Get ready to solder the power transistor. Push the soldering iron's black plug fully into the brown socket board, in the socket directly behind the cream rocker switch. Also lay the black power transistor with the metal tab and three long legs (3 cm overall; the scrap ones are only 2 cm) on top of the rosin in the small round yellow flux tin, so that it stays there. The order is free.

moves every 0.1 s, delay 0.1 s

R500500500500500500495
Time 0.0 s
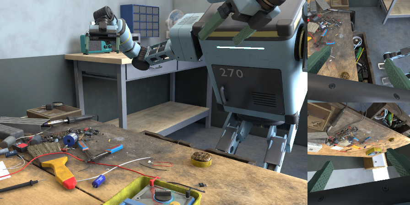C514 R452519534508565425599503513110e489534617 L543505423449563559581511558110e632517400

R495502497500501500500
R487505492501502500491
R479509487503505499500
R473513484504511498495
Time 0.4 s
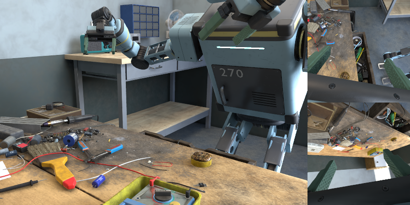C514 R448521532506566425599503511097e488532616 L543505423449563559581511558110e632517400

R473514485505515498500
R476513488506517498494
R479512489505518498500
R480513490505519498495
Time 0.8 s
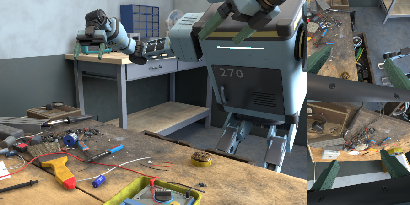C514 R437527526493572431599499489086e484526615 L543505423449563559581511558110e632517400

R481513491504519498500
R482513491504519499494
R482513491503519499500
R483513492503518500495
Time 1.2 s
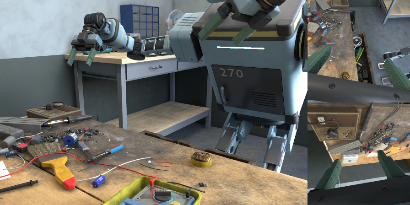C514 R428533522474577441591498458075e481520613 L543505423449563559581511558110e632517400

R484514493502518500500
R485514493501519500495
R485514493501519501500
R485514494501519501494
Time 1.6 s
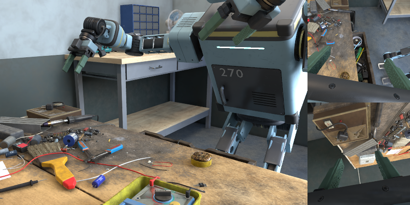C514 R422538519461578451578499437065e479517611 L543505423449563559581511558110e632517400

R486514495500519501500
R486514495499519502497
R487514496499519503500
R488514496499519503500
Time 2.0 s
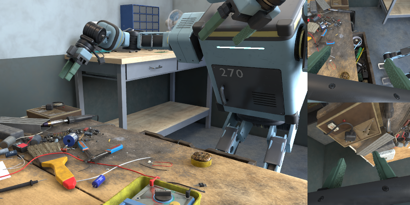C514 R415545517445577466554501416056e475509606 L543505423449563559581511558110e632517400

R489514496498519503500
R489514497498519503500
R488516497497517504500
R488519497497514504500
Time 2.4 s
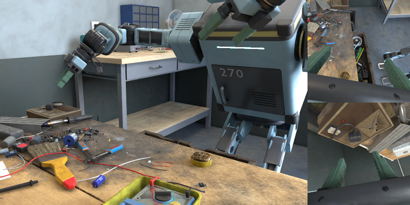C514 R410551515434573480530501405056e471502598 L543505423449563559581511558110e632517400

R490519497498510502500
R492516497499505501500
R496511499
hold
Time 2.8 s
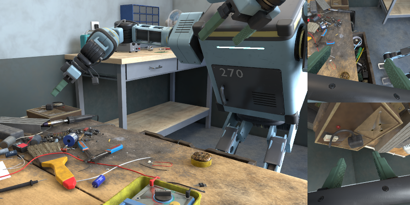C514 R407558514431571485521500402056e469500593 L543506423449563559581511558110e632517400

hold
hold
R497505499500500500497
R494511499500500500496e498502496
R493515499e497504494
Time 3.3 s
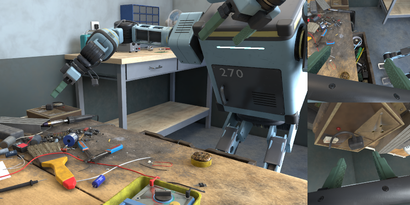C514 R406559514431571485521500402053e469500592 L543505423449563559581511558110e632517400

R493516499
R493516499
R494516499500499500500
R495514499
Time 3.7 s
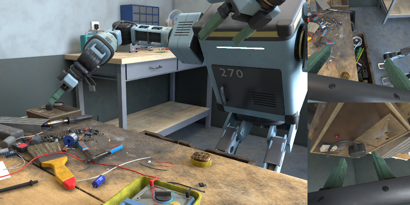C514 R403567514431571485521500402052e467501589 L543505423449563559581511558110e632517400

R496510499
R498506499
hold
hold
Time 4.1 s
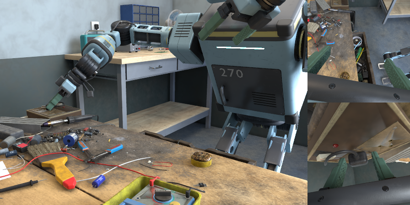C514 R401571514431571485522500402052e466501587 L543505423449563559581511558110e632517400

R500500501500500500472
hold
R500500500
hold
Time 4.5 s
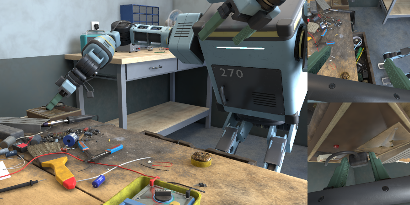C514 R401571514431571485522500402036e466501587 L543505423449563559581511558110e632517400

hold
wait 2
Re500493497
Re500488495
R500499500e500487494
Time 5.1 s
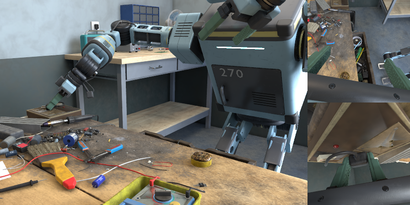C514 R401571514431571485522500402035e466500587 L543505423449563559581511558110e632517400

Re500487493
R500498500e500486492
R499491501501500500500
R499483500502498500500
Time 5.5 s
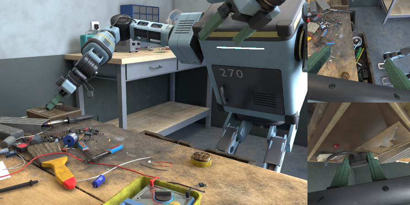C514 R401570514431571485522500402035e466494584 L543505423449563559581511558110e632517400

R498480500508489502500
R497482501516479504500
R497487500521473505500
R498491500522471506500
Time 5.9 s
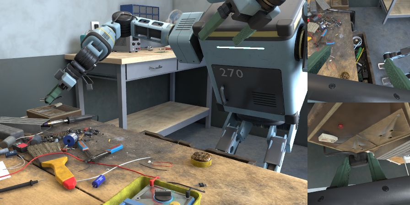C514 R401563514432571482537513408035e468491586 L543505423449563559581511558110e632517400

R498493500522470506500
R498494500521470506500
R497495500521470507500e504483496
R497496500521470508500e504481493
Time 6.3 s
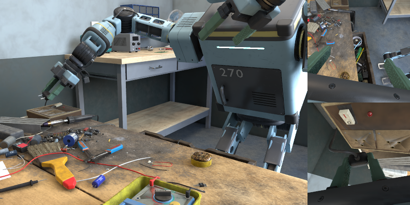C514 R400560514435572476569542441035e470486587 L543505423449563559581511558110e632517400

R498496500521470509500e505480492
R498496500520470510500e505480489
R497497500520470510500
R497497500520470510500
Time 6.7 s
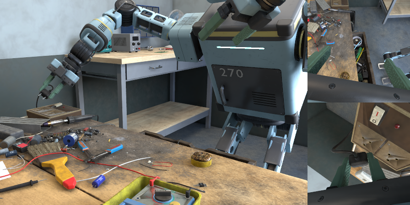C514 R399558513438572469577564498035e472475581 L543506423449563559581510558110e632517400

R498498500520469511500
R498499500519469511500
R498500500518470512500
R498499500518470513500
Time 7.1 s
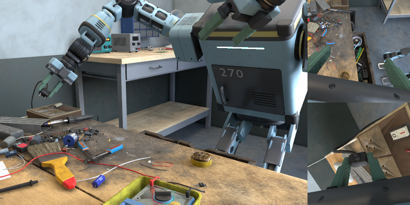C514 R397557514443573462555568548035e474467572 L543505423449563559581511558110e632517400

R497500500518470513500
R497500500518470513500
R498501500517470514500
R498501500516470515500
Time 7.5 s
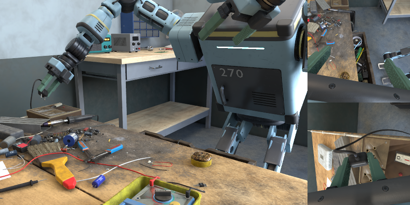C514 R396557514446573457518559579035e475465567 L543505423449563559581511558110e632517400

R498502500516470515500
R498502500515471516500
R499503499515470516500
R499503500515470517500
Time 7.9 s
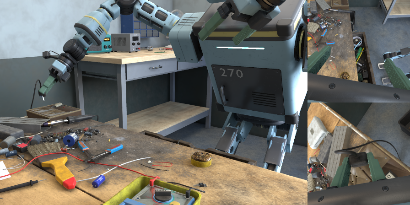C514 R396558513451572451462534586035e473469571 L543506423449563559581511558110e632517400

R498504500514472517500
R498506500512474515500
R499508500508481511500
R499508500504490507500
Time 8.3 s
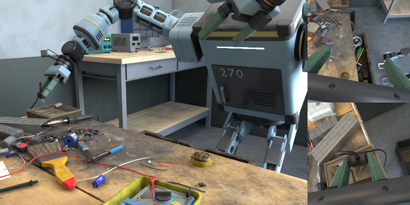C514 R395560514455571446429507570035e471473574 L543505423449563559581511558110e632517400

R499506501502496503500
R500502500
hold
R500500500500500500500
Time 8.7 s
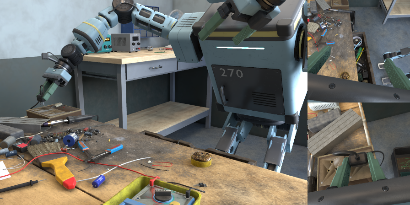C514 R395562514456571445422500563035e470476576 L543505423449563559581511558110e632517400

hold
R501503499
R501505498500499500500
R501509498
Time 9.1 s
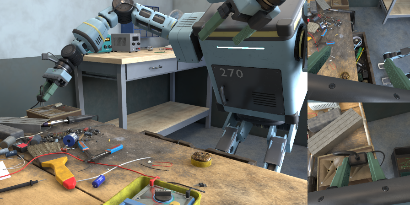C514 R395563513456571445422500562035e470476576 L543505423449563559581511558110e632517400

R500512499
R500514500
R500513500
R500510500
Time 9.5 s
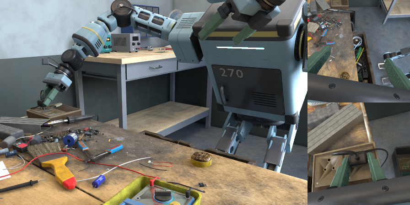C514 R395568513456571445421500562035e469480577 L543505423449563559581511558110e632517400

R500508500
R500507499
R500509500500500500500
R500512500
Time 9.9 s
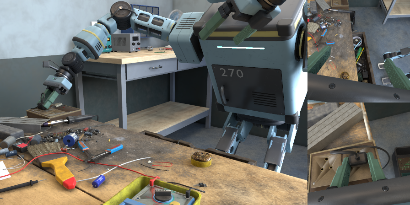C514 R395570513455570444422499562035e468483578 L544505423449563559581511558110e632517400

R500515500
R500517500
R500518499
R500519499
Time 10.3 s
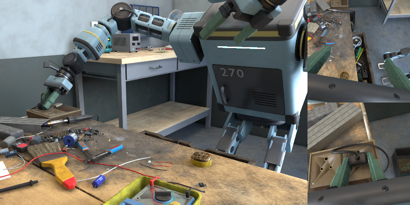C514 R395571513455569444422499562035e468484578 L544505423449563559581511558110e632517400

hold
R500520499
hold
hold
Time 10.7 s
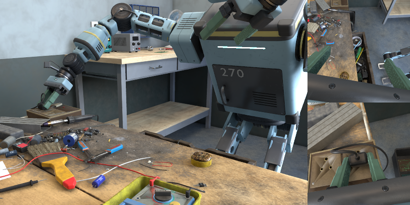C514 R395571513454569444422499562035e468485579 L544505423449563559581511558110e632517400

hold
R500515499
R500510499
R500504499
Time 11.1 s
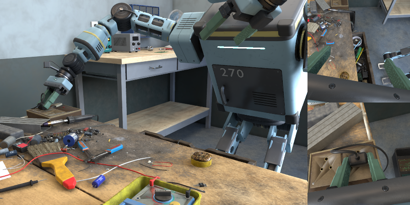C514 R395571513455569444422499562035e468484579 L544505423449563559581511558110e632517400

R500499499
R500498499
hold
hold
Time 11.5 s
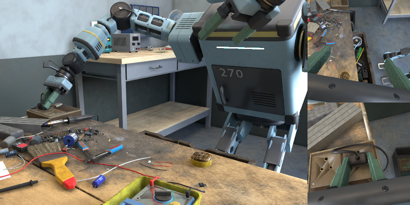C514 R395571513455570444422500562035e468483578 L543505423449563559581511558110e632517400

hold
R500500500500500500500
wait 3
R500500500500500500515
hold
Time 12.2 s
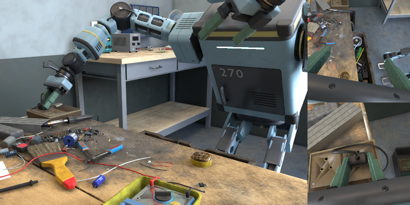C514 R395571513455570444422499562035e468483578 L543505423449563559581511558110e632517400

hold
hold
R502498502
R505490506501500499500
R509480511501500499507
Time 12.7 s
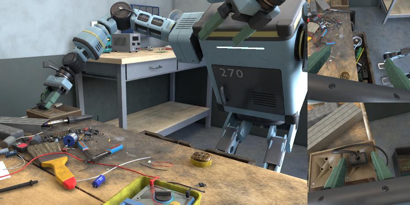C514 R395570514455570444422500562050e469481579 L543505423449563559581510558110e632517400

R512470517e516468506
R515465520500500500506e521462505
R515459520e525458503
R513459518
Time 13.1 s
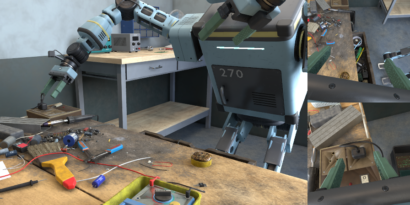C514 R401557521456570444422500562060e478465582 L543505423449563559581510558110e632517400

R510464514
R507471510
R505480506
R503488503
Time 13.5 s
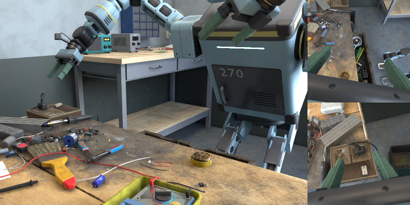C514 R405543526456570444422500562060e484456582 L543505423449563559581511558110e632517400

R501495501
hold
hold
R500500500
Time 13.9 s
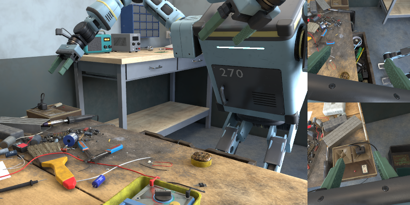C514 R406540527456570444422500562060e486454581 L543505423449563559581511558110e632517400

L499502497500500500493
L497508491500499499500
L495515485500497497488
L493523479499494495500
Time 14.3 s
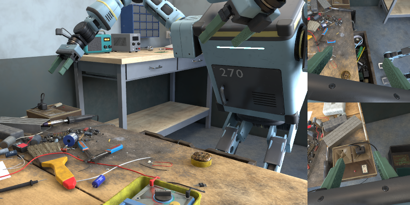C514 R406540527456571444422500562060e486454581 L542509419449564558580509560091e632518400

L492528476498490493490
L493530477498487491500
L494530478498486490490
L494531479497485490500
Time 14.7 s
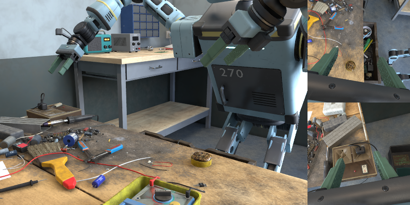C514 R406540527456570444422500562060e487454581 L539521410449572547569501573071e632519400

L495533480497485490490
L495534482498485491500
L495534482498484492490
L496534482497484492500
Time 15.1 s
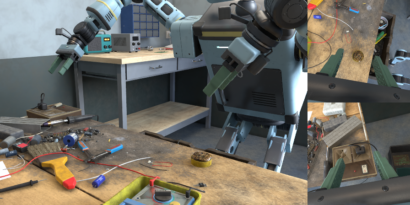C514 R406540527456571444422500562060e486454581 L537536401451580533550496586051e633522400

L497534483497484493490
L496534485497484493500
L496534486497483494493
L496533487497483495500
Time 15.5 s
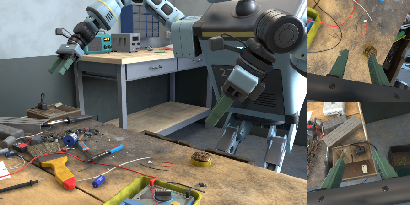C514 R406540527456570444422500562060e486454581 L536549395453586519530495595034e633524400

L497533487497483495500
L497532489497484495500
L497531490497486496500
L496530493498489498500
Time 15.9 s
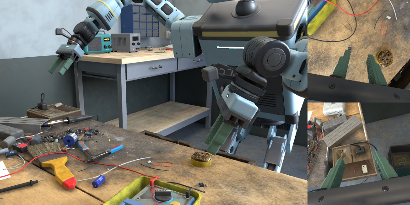C514 R406540527456571444422500562060e486454581 L534565390457590503504499600034e632529402

L496526495499493499500
L497520497499497499500
L498513498
hold
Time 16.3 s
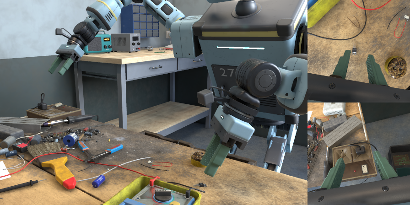C514 R406540527456571444422500562060e486454581 L533573388458591499497500600034e631532403

L499501500
hold
hold
L500500500500499500497
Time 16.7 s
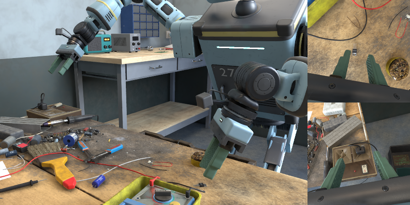C514 R406540527456570444422500562060e486454581 L532574388458591499497500600034e631533403

L498501498
L496503497500498500500
L496503497500497500500
L496503497500496500500
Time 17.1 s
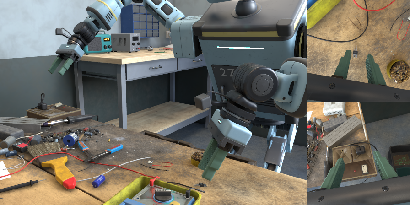C514 R406540527456571444422500562060e486454581 L531575387458591498494500600031e629533403

L496503497500495500496
L496503498500495500500
L497503498500495500500
L498503498500495500500
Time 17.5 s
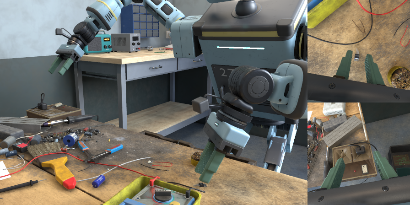C514 R406540527456571444422500562060e486454581 L530576386459591495487500599027e628533404

L498504498500495500500
L499504499500495500500
L499503499
L500504499500498500500
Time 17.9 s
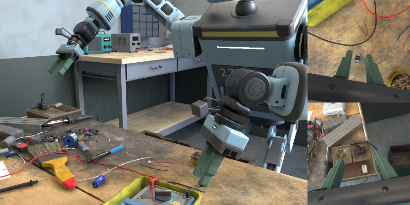C514 R406540527456571444422500562060e486454581 L529578385459591492481500598027e627534404

L500505500
L500506500
L500505500
L500506500
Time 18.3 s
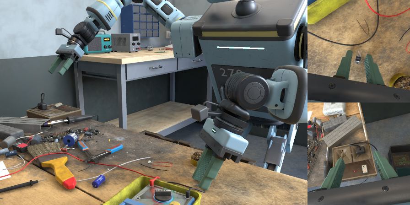C514 R406540527456570444422500562060e486454581 L529580385459591492479500598027e627535404

L500506500
L500500500
hold
hold
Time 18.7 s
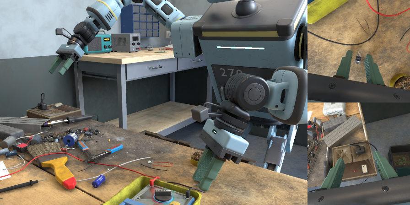C514 R406540527456571444422500562060e486454581 L529580385459591492479500598027e627535404

hold
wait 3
L500500500500500500480
hold
hold
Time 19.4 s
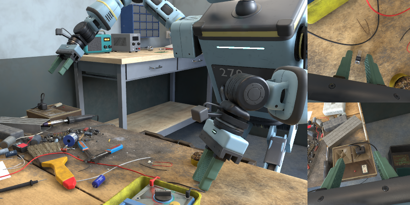C514 R406540527456570444422500562060e486454581 L529580385459591491480500598021e627535404

hold
hold
L500500500500500500497
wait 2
L500490503
L501480507
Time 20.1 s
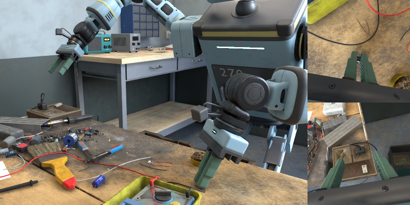C514 R406540527456571444422500562060e486454581 L529580386459591492480500598009e627535404

L503475517
L506479527
L507484534
L507490538
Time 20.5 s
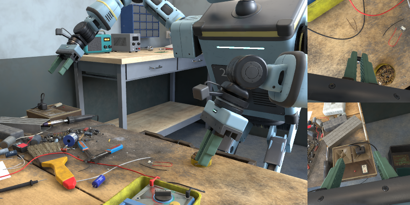C514 R406540527456570444422500562060e486454581 L531570394459591491479500598009e629532403

L506498538
L506503534
L505507524
L503508514
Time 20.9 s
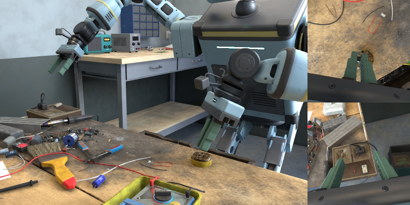C514 R406540527456570444422500562060e486454581 L534570410459591491479500598009e631534403

L501506507
hold
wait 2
L499501500
L499503501
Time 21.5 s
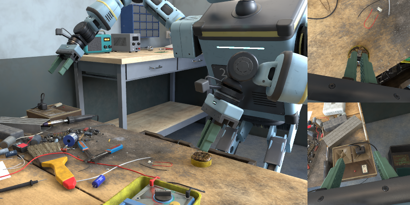C514 R406540527456570444422500562060e486454581 L534571412459591491479500598009e631535403

L499505501
L499506501
L500506500
L500505500
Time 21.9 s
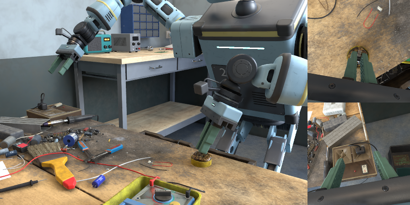C514 R406540527456570444422500562060e486454581 L533573412459591491480500598009e631536404

L500500500
hold
hold
hold
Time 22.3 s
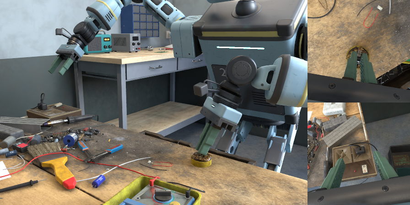C514 R406540527456571444422500562060e486454581 L533574412459591491480500598009e631536404

hold
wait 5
L501500500500500500513
L501499500
hold
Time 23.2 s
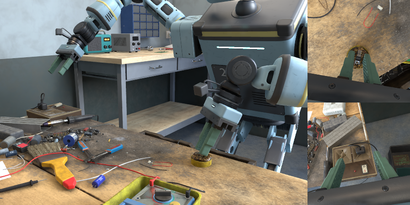C514 R406540527456570444422500562060e486454581 L534574412459591491479500598022e631536404

hold
L500496500500500500503
L501488500
L504477501500500500505
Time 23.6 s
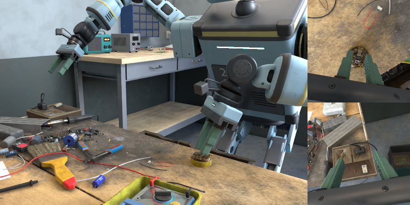C514 R406540527456571444422500562060e486454581 L534571412459591492479500598025e631535403

L507467501
L510460502500501500504
L513458503
L514462503500500500500
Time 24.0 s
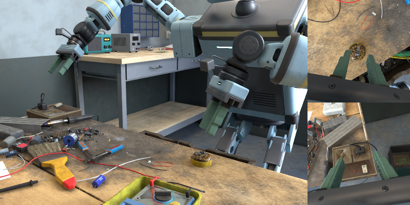C514 R406540527456570444422500562060e486454581 L537557413459591492480500598034e632530402

L513468503
L510476502
L507483501
L504491501
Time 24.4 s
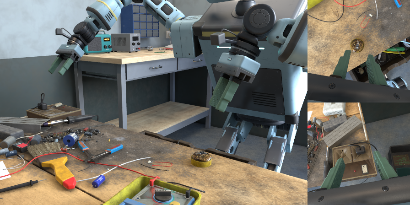C514 R406540527456570444422500562060e486454581 L542544414459591492480500598034e634523400

L501497500
L500499500
hold
hold
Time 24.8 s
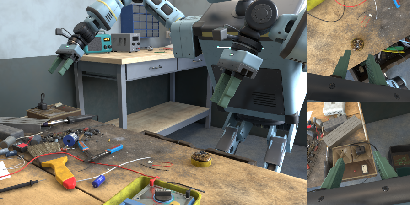C514 R406540527456571444422500562060e486454581 L543543414459591492480500598034e634522400

hold
hold
hold
hold
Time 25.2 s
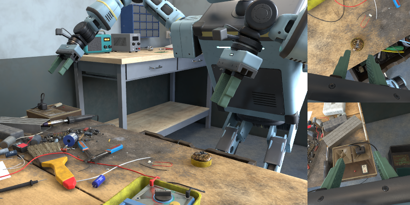C514 R406540527456571444422500562060e486454581 L543543414459591492480500598034e634522400

hold
hold
hold
hold
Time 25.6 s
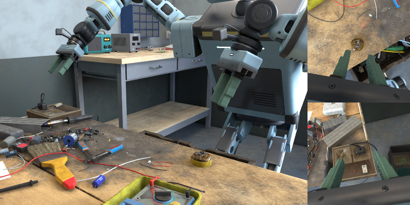C514 R406540527456570444422500562060e486454581 L543543414459591492480500598034e634522400

done
